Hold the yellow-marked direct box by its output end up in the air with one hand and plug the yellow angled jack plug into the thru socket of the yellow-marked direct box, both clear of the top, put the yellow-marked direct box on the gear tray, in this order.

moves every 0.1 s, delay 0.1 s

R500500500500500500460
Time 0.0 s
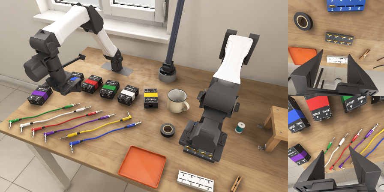C545 R418645411501600500589499454075 L549647344499600501589501454075

R503500499500495499460 L493500507501497502500
R508500497500486499460 L481500518503492505500
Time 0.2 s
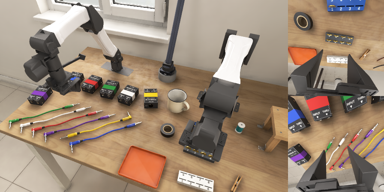C545 R418645411501600500589499454055 L549647344499600501589501454075

R515500494501476498480 L467502534507487507500
R523502490501466497500 L452504552511483508500
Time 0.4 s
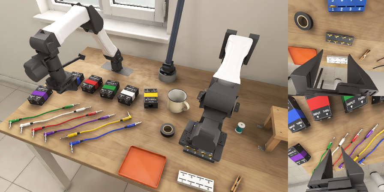C545 R419645411502600500591499458024 L547648346498600502590502457075

R530502486501458497500 L441504567514482508500
R534503485501453497500 L435502576516481508500
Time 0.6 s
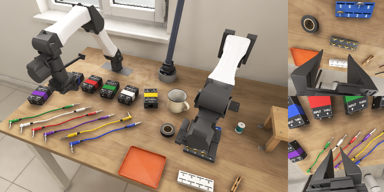C545 R422645410502600501596498472024 L541649353496600508592506462075

R535504484501451497500 L436504580518479505500
R535506483502450497500 L439508583521478501500
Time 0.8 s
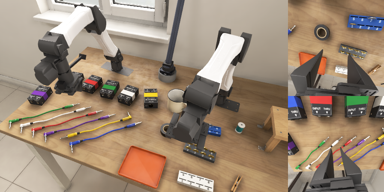C545 R426645408502600501599498486024 L535650360494599513593510466075

R534509484502450497500 L443511586522477498500
R534513484503449497500 L445511588523477494500
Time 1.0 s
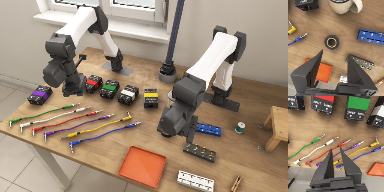C545 R431645406502600502600498507024 L527651371493598520595513473075

R533514484503449498500 L448510591523477491500
R533515484502450498500 L451508591523477489500
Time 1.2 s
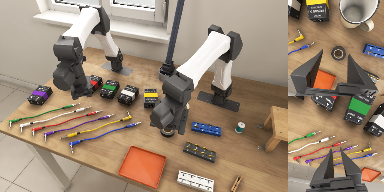C545 R437646404502600503595497532024 L519653385493595530598513483075

R532515486502453499500 L456509587522479487500
R529515488503458499500 L463510581520482485500
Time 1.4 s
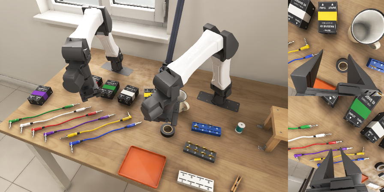C545 R442647402502600503586497551024 L513653396494592538599510490075

R524515491503466500500 L472510568517486486500
R518513493503474500500 L480510552513490489500
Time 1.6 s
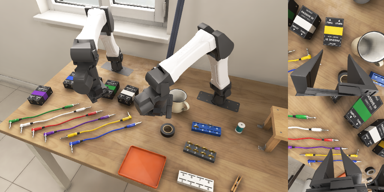C545 R446648400502600504576496565024 L508654406497590544600505496075

R511512495503482500500 L488508536509493492500
hold
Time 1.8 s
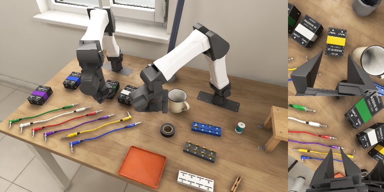C545 R448648400502600504571496571024 L506654411499588548600502498075

L496506512
hold
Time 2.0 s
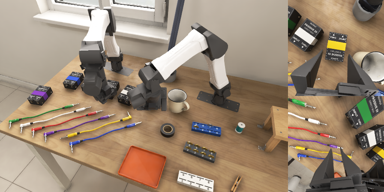C545 R449649399502600505567495574024 L506655414500587549600500500075

hold
L499507500502498497500
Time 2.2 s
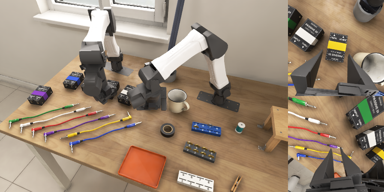C545 R449649399502600505566495575024 L505654414500587550600500501075

L500509494500498495500
L501514491499498495500
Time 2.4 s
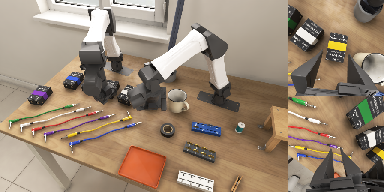C545 R449649399502600505566495575024 L505655414500587550600500501075

L502520491499498494500
L502522492
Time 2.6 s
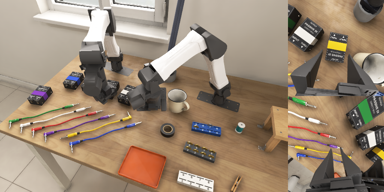C545 R449649399502600505566495575024 L505656413501587550600498502075

L501523493
L500523494
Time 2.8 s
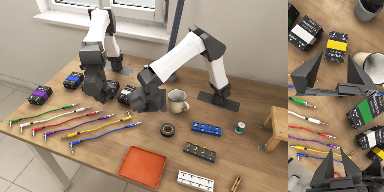C545 R449649399502600505566495575024 L506658413502587550600496502075

L500524495
L501527496499499498500
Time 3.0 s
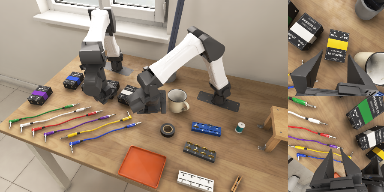C545 R449649399502600505566495575024 L505660413502587550600496502075

L500530496
L502531497
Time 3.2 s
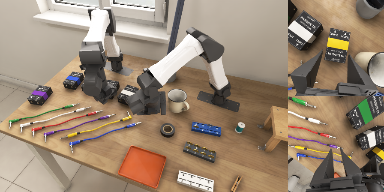C545 R449649399502600505566495575024 L505662413502587550600496502075

L504529497499499497500
L504524498
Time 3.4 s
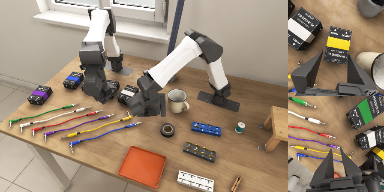C545 R449649399502600505566495575024 L505665413503587550600496502075

hold
L503514497
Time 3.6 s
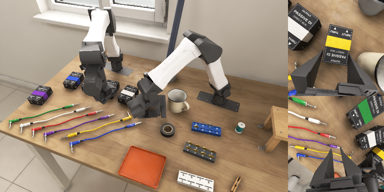C545 R449649399502600505566495575024 L506666413503587550600495502075

hold
L503510497500499497460
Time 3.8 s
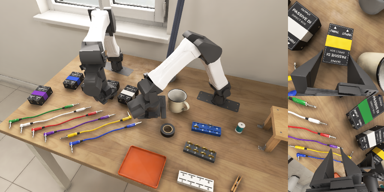C545 R449649399502600505566495575024 L506667413503587549600496502075

L503510498500499497460
L503509498500498497460
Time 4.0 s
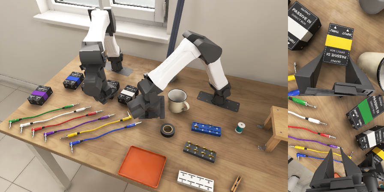C545 R449649399502600505566495575024 L506667413503587549600496502065

L503509498500498497490
L503509498500498497490
R501510497502493501500 L504494499501498496490
R504513492501484501500 L506470501502497496500
R511517488501473501500 L507453494497496498500
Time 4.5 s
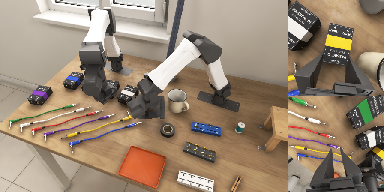C545 R449649399502600505565495576024 L506667413503587549600496502065

R521521484501462501500 L507441483489494503500
R529525482501455500500 L511429470479491510500
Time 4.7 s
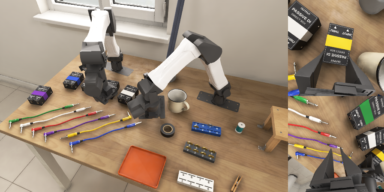C545 R450650398501600505559496581024 L507666412505587549600493502065

R534529481502450500500 L518422457470488517500
R537530480502447500500 L526422448464485520500
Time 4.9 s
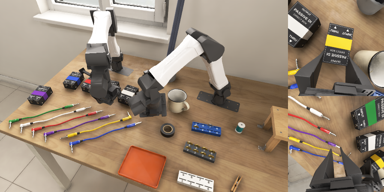C545 R454652396500600505544495590024 L507659409501591542600497505065

R537531480502446500500 L534428445462483520500
R537530481502447500500 L537442451466484517500
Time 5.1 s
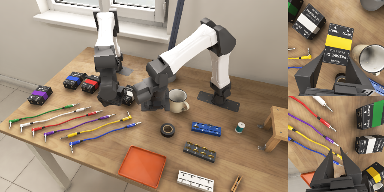C545 R458654395500600505529495596024 L508650404491595530599507509065

R537528482502448500500 L533454459471486514500
R534526484502453500500 L523466470478490511500
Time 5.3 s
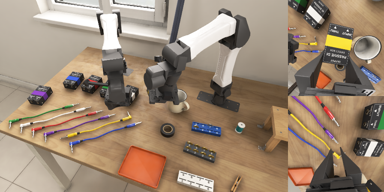C545 R463657393499600506508494600024 L513640397480597513597518514065

R529524487502460501500 L513476480
R522522491502469501500 L505484487490496507500
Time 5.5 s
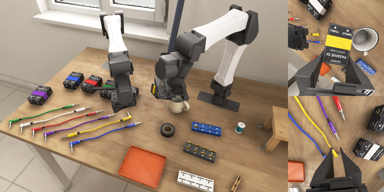C545 R470659390498600506482494598024 L519634392475597498595525517065

R514519495502478501500
L499493495
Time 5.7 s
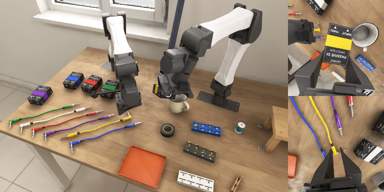C545 R473661389498600505469494595024 L520633390474596494595526518065

hold
R500511499502495502500
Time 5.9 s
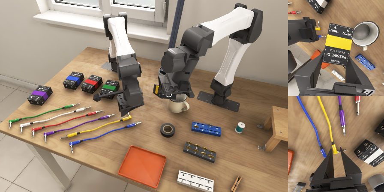C545 R474662389498600506464494593024 L521633390475596493595526518065

hold
L496492497
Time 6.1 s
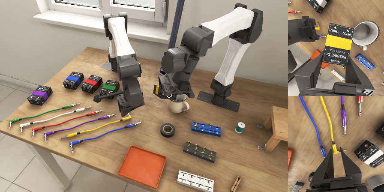C545 R475662389498600505462494592024 L521633390475597493595526518065

R500508498499499502500
R502505494495502501500
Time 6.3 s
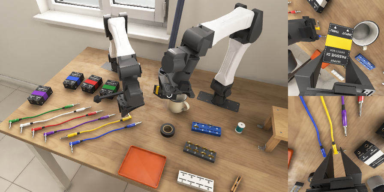C545 R475663389497600506462494592024 L521633390475597493595526518065

R502510493
R501520497496503501500
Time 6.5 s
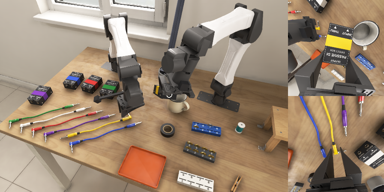C545 R475663388497600505462495592024 L521633390475596493595526518065

R501525498498502501500
R501527499
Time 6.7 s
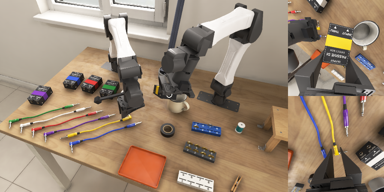C545 R475665388497600503463496593024 L521633390475596493595526518065

R501526500
R500525501500501502500
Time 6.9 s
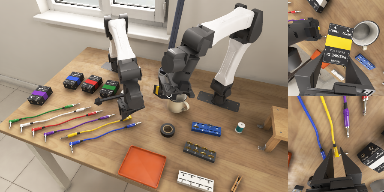C545 R475667388497600503463496593024 L521633390475596493595526518065

R500523503501501502500
hold
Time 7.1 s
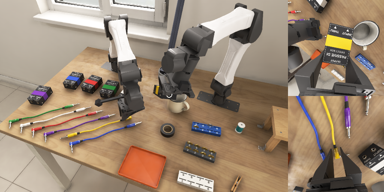C545 R475669388498600502463497593024 L521633390475596493595526518065

hold
hold
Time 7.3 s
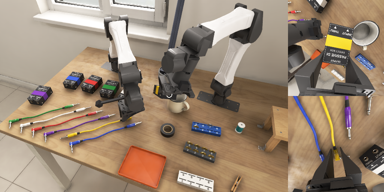C545 R475671388497600503463497593024 L521633390475596493595526518065

R500510502
R502510503502500500500
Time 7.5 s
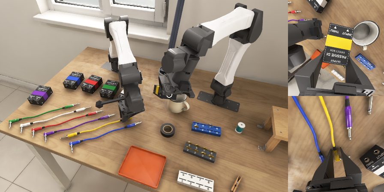C545 R475671388497600502464497593024 L521633390475596493595526518065

R504511504
R506512505503500499500
R506514506
R506514506
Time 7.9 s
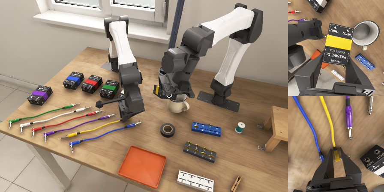C545 R475671388498600502464497593024 L521633390475596493595526518065

hold
hold
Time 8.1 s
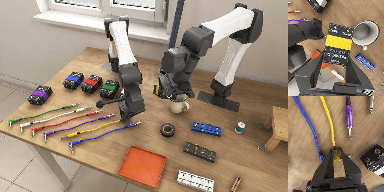C545 R476671388498600502463497593024 L521633390475596493595526518065

R504513506503500500476
hold
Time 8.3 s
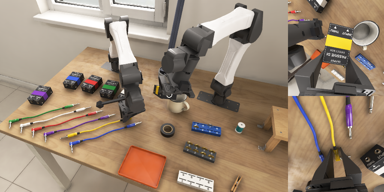C545 R476671388498600502464498593018 L521633390475596493595526518065

hold
hold
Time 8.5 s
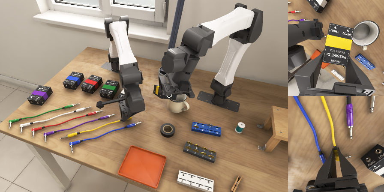C545 R476672388498600502464498593012 L521633390475596493595526518065

R500501509504501500500
R495480515506504500500
R494461518506511497500 L495492496498498505500
R497443519505522493500 L493492494497497506500
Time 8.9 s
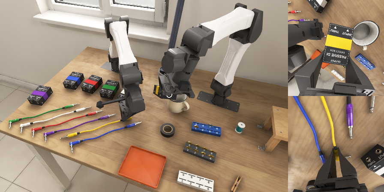C545 R475671389498600503464496593012 L521633390475596493595526518065

R503430516503532488500 L488489488493494509500
R506425515501541485500 L480483478487491513500
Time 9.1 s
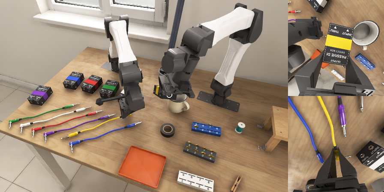C545 R475667391499600507470493595012 L521633390475596492595526518065

R508429519502547483500 L473474465478488519500
R509438524505549482500 L467463453470484525500
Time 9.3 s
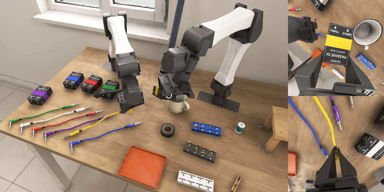C545 R475658390506600505484496599012 L520633388474596489594528519065

R510448527508551482500 L466456447465482528500
R513454526510551481500 L468452448464482529500
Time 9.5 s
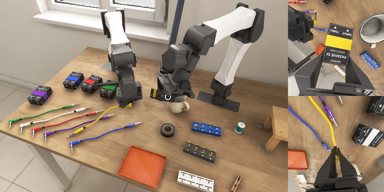C545 R476649393516599504507495600012 L517630382467591474590538521065

R515459523511551481500 L472455456469484527500
R517464520512551480500 L478462466475487522500
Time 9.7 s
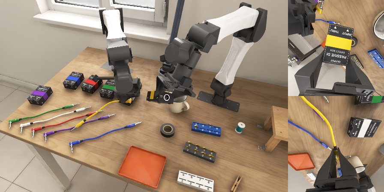C545 R477646395523597504527490596012 L515626377462584460585548521065

R519469517513550480500
R520473515515549479500 L486474484
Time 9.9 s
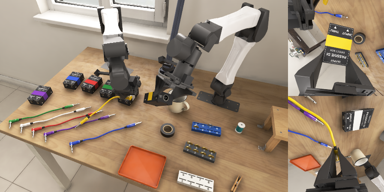C545 R478643397530595503544483588012 L514624373460578452582554520065

R521476512516549479500 L488477489
R522478510518548479500
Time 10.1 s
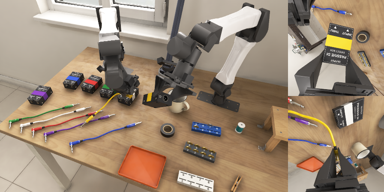C545 R479641399538593503559474576012 L513624372460576449581555520065

R522481508519547479500 L490479494494498511500
R522485506522546478500
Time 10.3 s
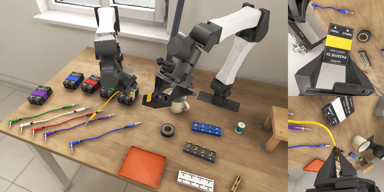C545 R481639400545589501570464562012 L513623372460576448581556520065

R522489503524544478500
R521491500525543477500
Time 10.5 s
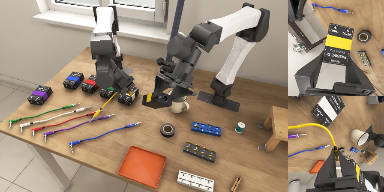C545 R483639400550587501575456549012 L513623372460576448581556520065

R520491496525542477500
R519492494526542476500
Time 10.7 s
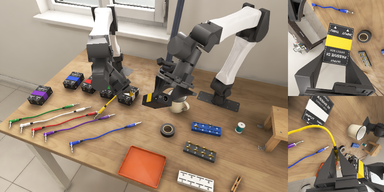C545 R485639401558581500579444526012 L513623372460575448580556520065

R517493492527541475500
R515492488527540475500
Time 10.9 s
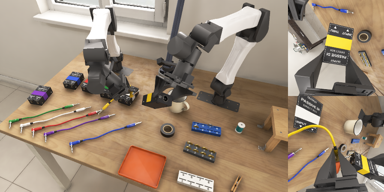C545 R486640400564577499576436506012 L513623372460575448580556520065

R515494486526539476500
R515497483526536477500
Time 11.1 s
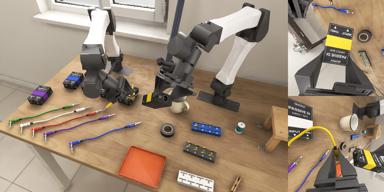C545 R487640399570571497570430485012 L513623372460575448580556520065

R517500483522529481500
R520499483516520486500
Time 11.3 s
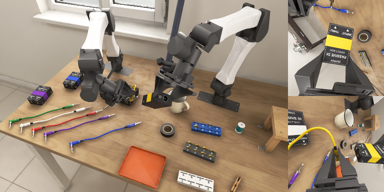C545 R489642398575566495562428468012 L513623372460575448580556520065

R519497484
R516496488
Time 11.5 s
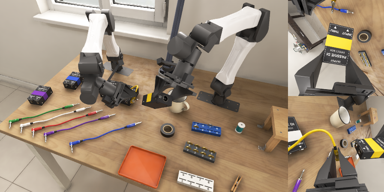C545 R491641396577564492556428459012 L513623372460575448580556520065

R513498492
hold
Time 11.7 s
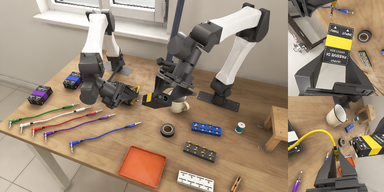C545 R492641395577563491554427458012 L513623372460575448580556520065

hold
hold
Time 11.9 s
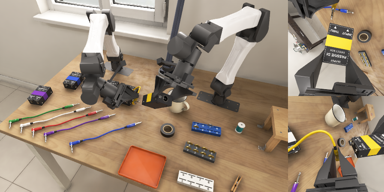C545 R493641394578562491553427457012 L513623372460575448580556520065

hold
hold
hold
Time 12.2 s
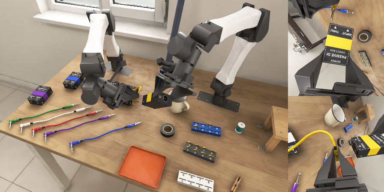C545 R493641394578562491553427456012 L513623372460575448580556520065

R508500501503500496500 L490480496496498510500
R511498501504501496500 L490481496497498510500
R515497501504501495500
R517496501505501495500 L490480496
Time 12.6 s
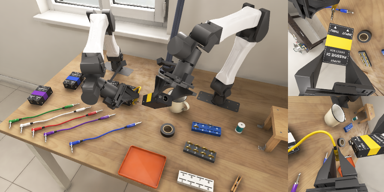C545 R493641394578562491553427456012 L513623372460575448580556520065

R517496501 L490480496497498510500
R516496501505501495500
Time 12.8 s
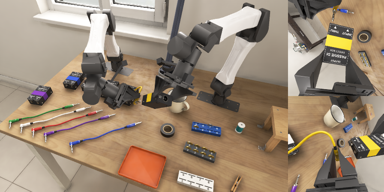C545 R495640394578562491552427455012 L513623372460575448580556520065

R514497502
R511498502503500496500
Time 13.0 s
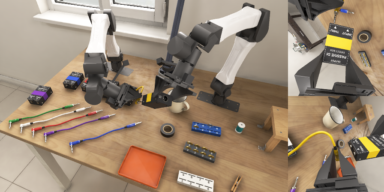C545 R497640394579561492552428454012 L513623372460575448580557521065

hold
hold
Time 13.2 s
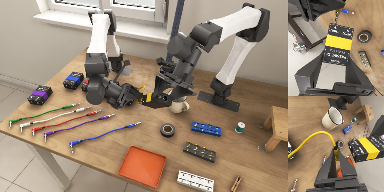C545 R498640394579561492551428453012 L513623372460575448580557521065

hold
hold
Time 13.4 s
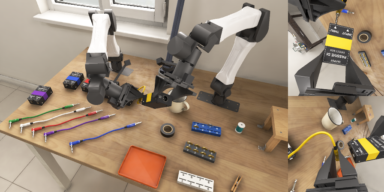C545 R498639394579561492551428454012 L513623372460575448580557521065

R505497504502500495500 L490481497496499509500
R505496504 L490481497496500508500
R505495505502499494500 L489481498
R505494504 L489481499
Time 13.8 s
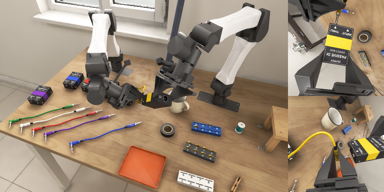C545 R498640394579561492551428453012 L513623372460575448580557521065

R506491502500499494500 L489484501496501507500
R507488501499499493500 L489487504498502506500
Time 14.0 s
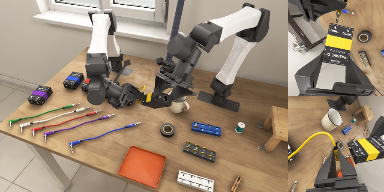C545 R498639395580559493550427453012 L513623372460575448580557521065

R510482499496498492500 L489491508500503505500
R513476496494497490500 L489496512502505504500
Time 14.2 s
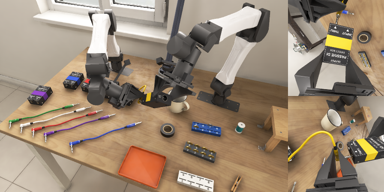C545 R498639395581558493549426453012 L512623373460575448580557520065

R516470494492497489500 L489500516505506503500
R518465492490496488500 L489503518506507503500
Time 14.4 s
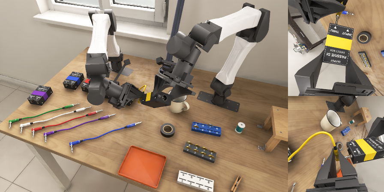C545 R499638395582557493548425454012 L512624373459576449580556519065

R516466491 L490504517506507503500
hold
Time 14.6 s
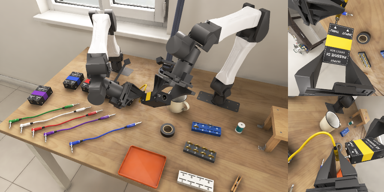C545 R499637395582556493547425454012 L512624374459576449581556519065

hold
hold
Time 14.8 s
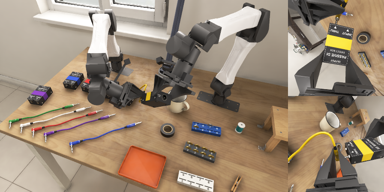C545 R500637395582556493548425454012 L512624374459576449581556519065

R515468492
R516465492490497488500 L490505518507507502500
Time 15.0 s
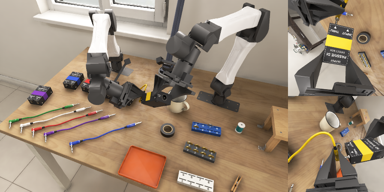C545 R500637395582556493548425454012 L512624374459576449581556519065

R520454491488495486500 L490513529511511500500
R525440491485494482500 L491522542516516497500
R530427490481491478500 L492529553521519495500
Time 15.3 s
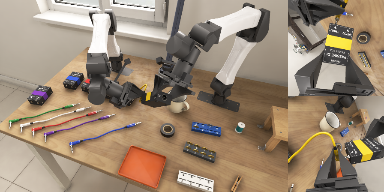C545 R500637395582556493547425454012 L512624374459576450581556519065

R534414490476489474500 L494535563525522493500
R536404492472486469500 L496540573530524492500
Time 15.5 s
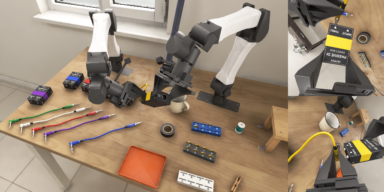C545 R501635394582556493548425455012 L512624375459576451581556518065

R538395494469484465500 L498544581533526490500
R539393494468484464500 L499545582534526489500
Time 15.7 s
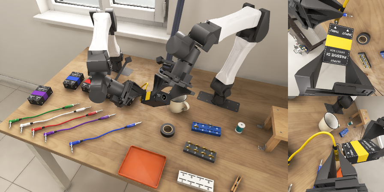C545 R501634394582557493548425454012 L512624375458577451581556518065

R537398495470484465500 L500543578532525490500
R532414495475487469500 L499537566527521492500
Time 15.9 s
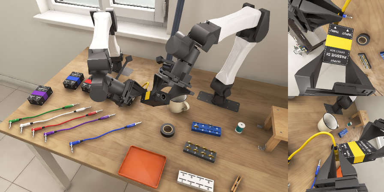C545 R502632393582556492548424456012 L511624376458577453581556518065

R528429494481490475500 L496528552521517495500
R523445494486493480500 L495519539516513497500
R519460494491496485500 L494510526510509500500
R514475495496498490500 L493500513505505502500
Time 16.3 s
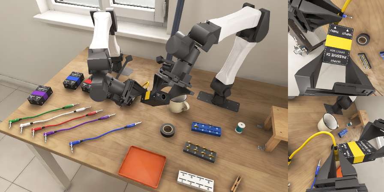C545 R502633394582557493549424456012 L511624376458577452581556518065

R509489497502500495500 L493489501499501505500
R502503501506501500500 L494477489494496508500
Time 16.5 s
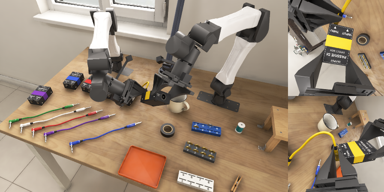C545 R502633394582557494549425455012 L511624375458577452581556518065

R498512505509502504500 L495469480491493510500
R499508503507501502500 L494473484492495509500
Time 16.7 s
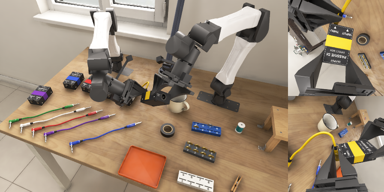C545 R502633394582558494549426453012 L511624375458576451581556519065

R502501500504500500500 L493479490495498508500
R503499500502500499500 L491481494496499507500
hold
R504498499
hold
hold
R500500500500500500500
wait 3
R500500500500500500510
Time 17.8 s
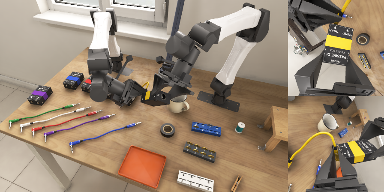C545 R501633394581558494549427453012 L512624374458576451581556519065

R501500500500500500508
R501499501
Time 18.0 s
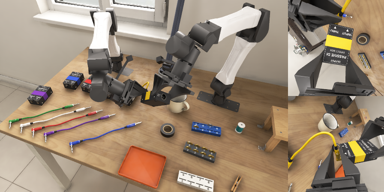C545 R501634394581559494549427452020 L512624374459576450581556519065

R494494508501498497500
R484488517501496496500 L491482497
R469481523502498496500 L491482497498500508500
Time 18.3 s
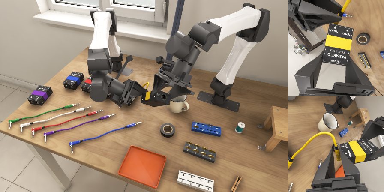C545 R501634394581559494549427453020 L512624374459576450581556519065

R453474525503501496500 L490483497499500508500
R442464518502507498500 L489485496504498509500
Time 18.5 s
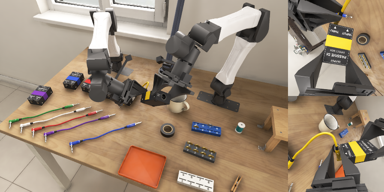C545 R500633395582557495548426453020 L512624375458576451581556519065

R437456508499511501500 L488489494509495510500
R447452500496511502500 L487496486519491511500
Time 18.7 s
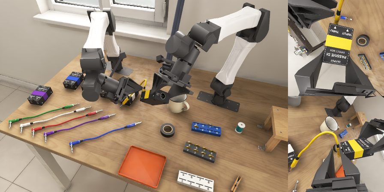C545 R490630397583555494545427448020 L511624375457577452580556519065

R463454497493508502500 L484504478528486513500
R478464498494505502500 L482510468535482514500
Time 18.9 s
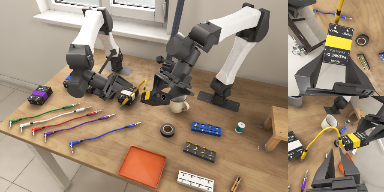C545 R484626396583555489542427446020 L512625374458578454580556523065

R489477502496503502500 L481513461540478515500
L480514458542476515500
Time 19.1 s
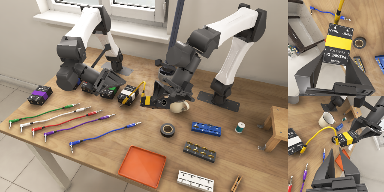C545 R479620395582555484540425448020 L512630369462585463576551540065

L479514457544475515500
R499491503 L479514456545474515500
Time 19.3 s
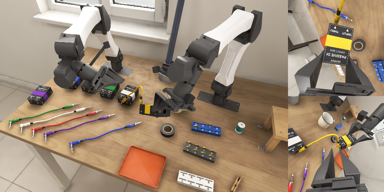C545 R478620395582555484540425447020 L512635363464589474569545557065

L480513456546474515500
L481514455546473515500
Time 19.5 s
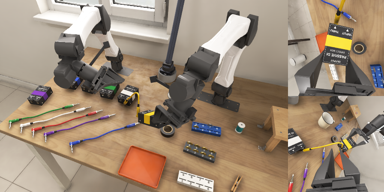C545 R478620395582555483540425447020 L511640356464592486561535571065

L482515455546473515500
L478517455539477515500
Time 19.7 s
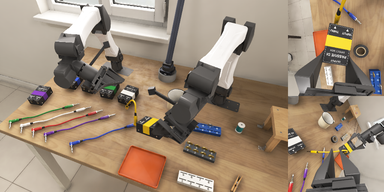C545 R478620395582555484540425447020 L510645349462593497550523583065

L472520455530482514500
L469517463520488513500
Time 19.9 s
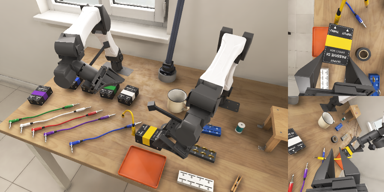C545 R478620395582555484540425447020 L509650342460591508540509591065

L469511474
L474501484
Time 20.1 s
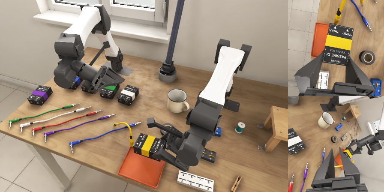C545 R478620395582555484540425447020 L507656337458590514534502594065

hold
hold
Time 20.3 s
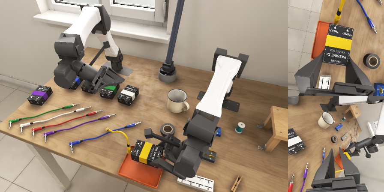C545 R478620395582555484540425447020 L506659336458589516532498595065

hold
L483480494500500511500
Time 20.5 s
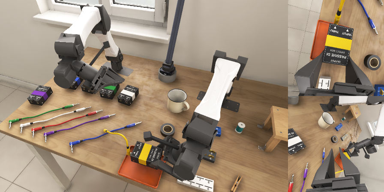C545 R478620395582555484540425447020 L505660336457589517532497595065

L484481494
hold
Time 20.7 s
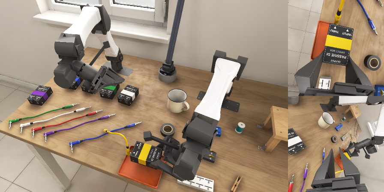C545 R478620395582555484540425447020 L505659335457589517532498595065

L482485491499502511500
L479490488499503512500
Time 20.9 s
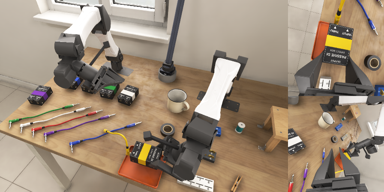C545 R478620395582555484540425447020 L505659335457589516532498595065

L478499488499504512500
L479508489501504512500
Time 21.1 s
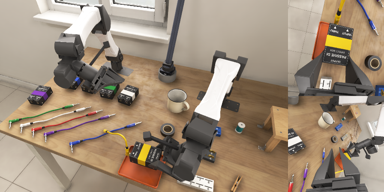C545 R478620395582555484540425447020 L504659334456589516532498595065

L481511492
L483510494
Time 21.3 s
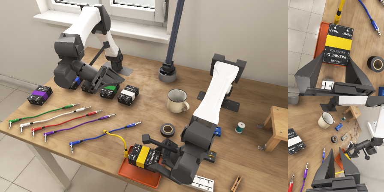C545 R478620395582555484540425447020 L503662333456588517533498594065

L484504495500502510500
L485499496500502510500
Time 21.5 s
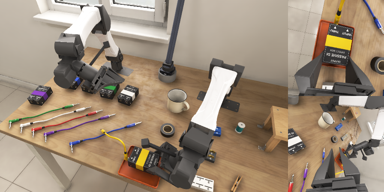C545 R478619395582555483540425447020 L503667333456588519533497594065

hold
L487494499
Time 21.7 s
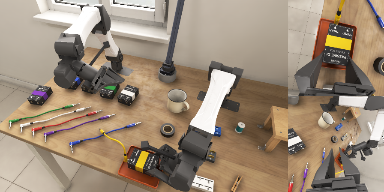C545 R478619395582555483540425447020 L502667332455588518534498594065

hold
hold
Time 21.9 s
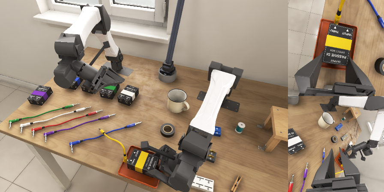C545 R478619395582555483540425447020 L502667332455588518534498594065

L493495499500501505500
L497496498500500502510
L498496498
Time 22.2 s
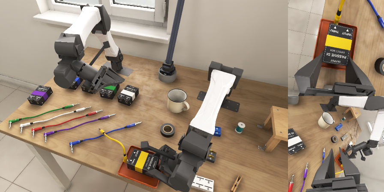C545 R478619395582555483540425447020 L502667332455588518534498594065

L499497498
L499497498499500501500
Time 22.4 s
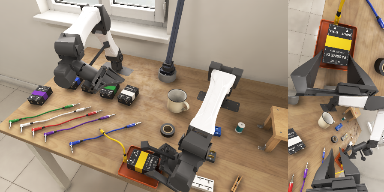C545 R478619395582555483540425447020 L502667332455587518534498594075

L499496498
L499488497499500502500
L500480496499500503500
L502473496
L503468496
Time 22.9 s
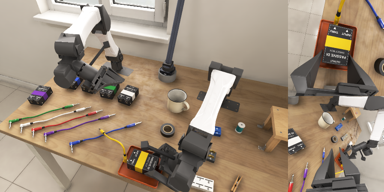C545 R478619395582555483540425447020 L502667332455587518534498594075

L505464497499501503500
L508460498500501502500
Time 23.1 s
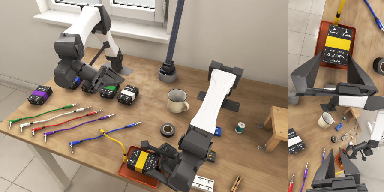C545 R478619395582555483540425447020 L503665332455587518534497594075

L513452500500502502500
L518444500500502502500
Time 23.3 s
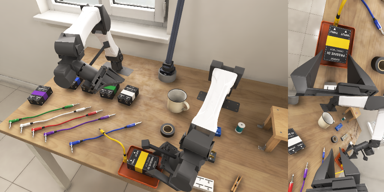C545 R478619395582555483540425447020 L504662331455587519534497594075

L523439496499502503500
L527438492498501503500
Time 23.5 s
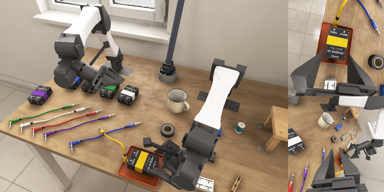C545 R478619395582555483540425447020 L505659331455587519534497594075

L526445489497500504500
L522456489
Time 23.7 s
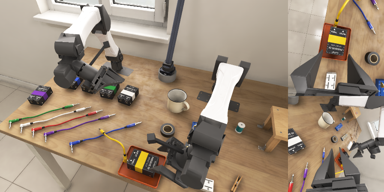C545 R478619395582555483540425447020 L509651329455587518534498594075

L515468494498500503500
hold
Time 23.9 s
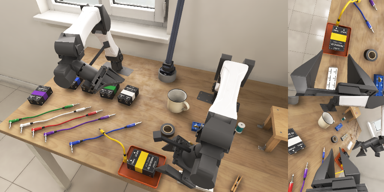C545 R478619395582555483540425447020 L511648327454587517533499594075

hold
hold
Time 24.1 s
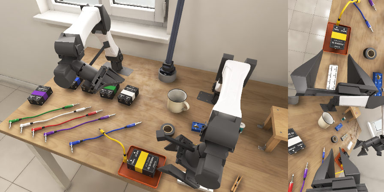C545 R478619395582555483540425447020 L513646327454587517533499594075

hold
L500486500
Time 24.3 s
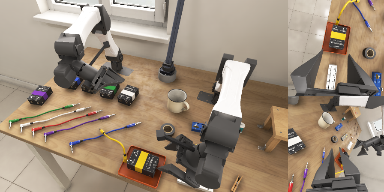C545 R478619395582555483540425447020 L513646327454587518533498594075

hold
hold
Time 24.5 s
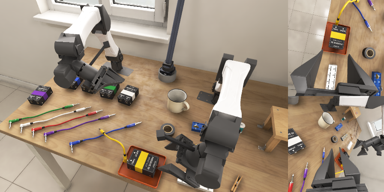C545 R478619395582555483540425447020 L513646327454587518534498594075

hold
hold
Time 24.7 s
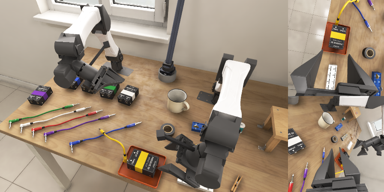C545 R478619395582555483540425447020 L513646327454587518534498594075

hold
hold
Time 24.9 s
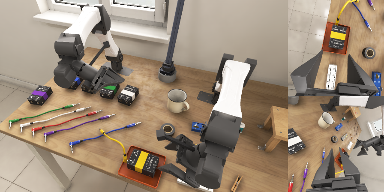C545 R478619395582555483540425447020 L513646327454587518534498594075

done
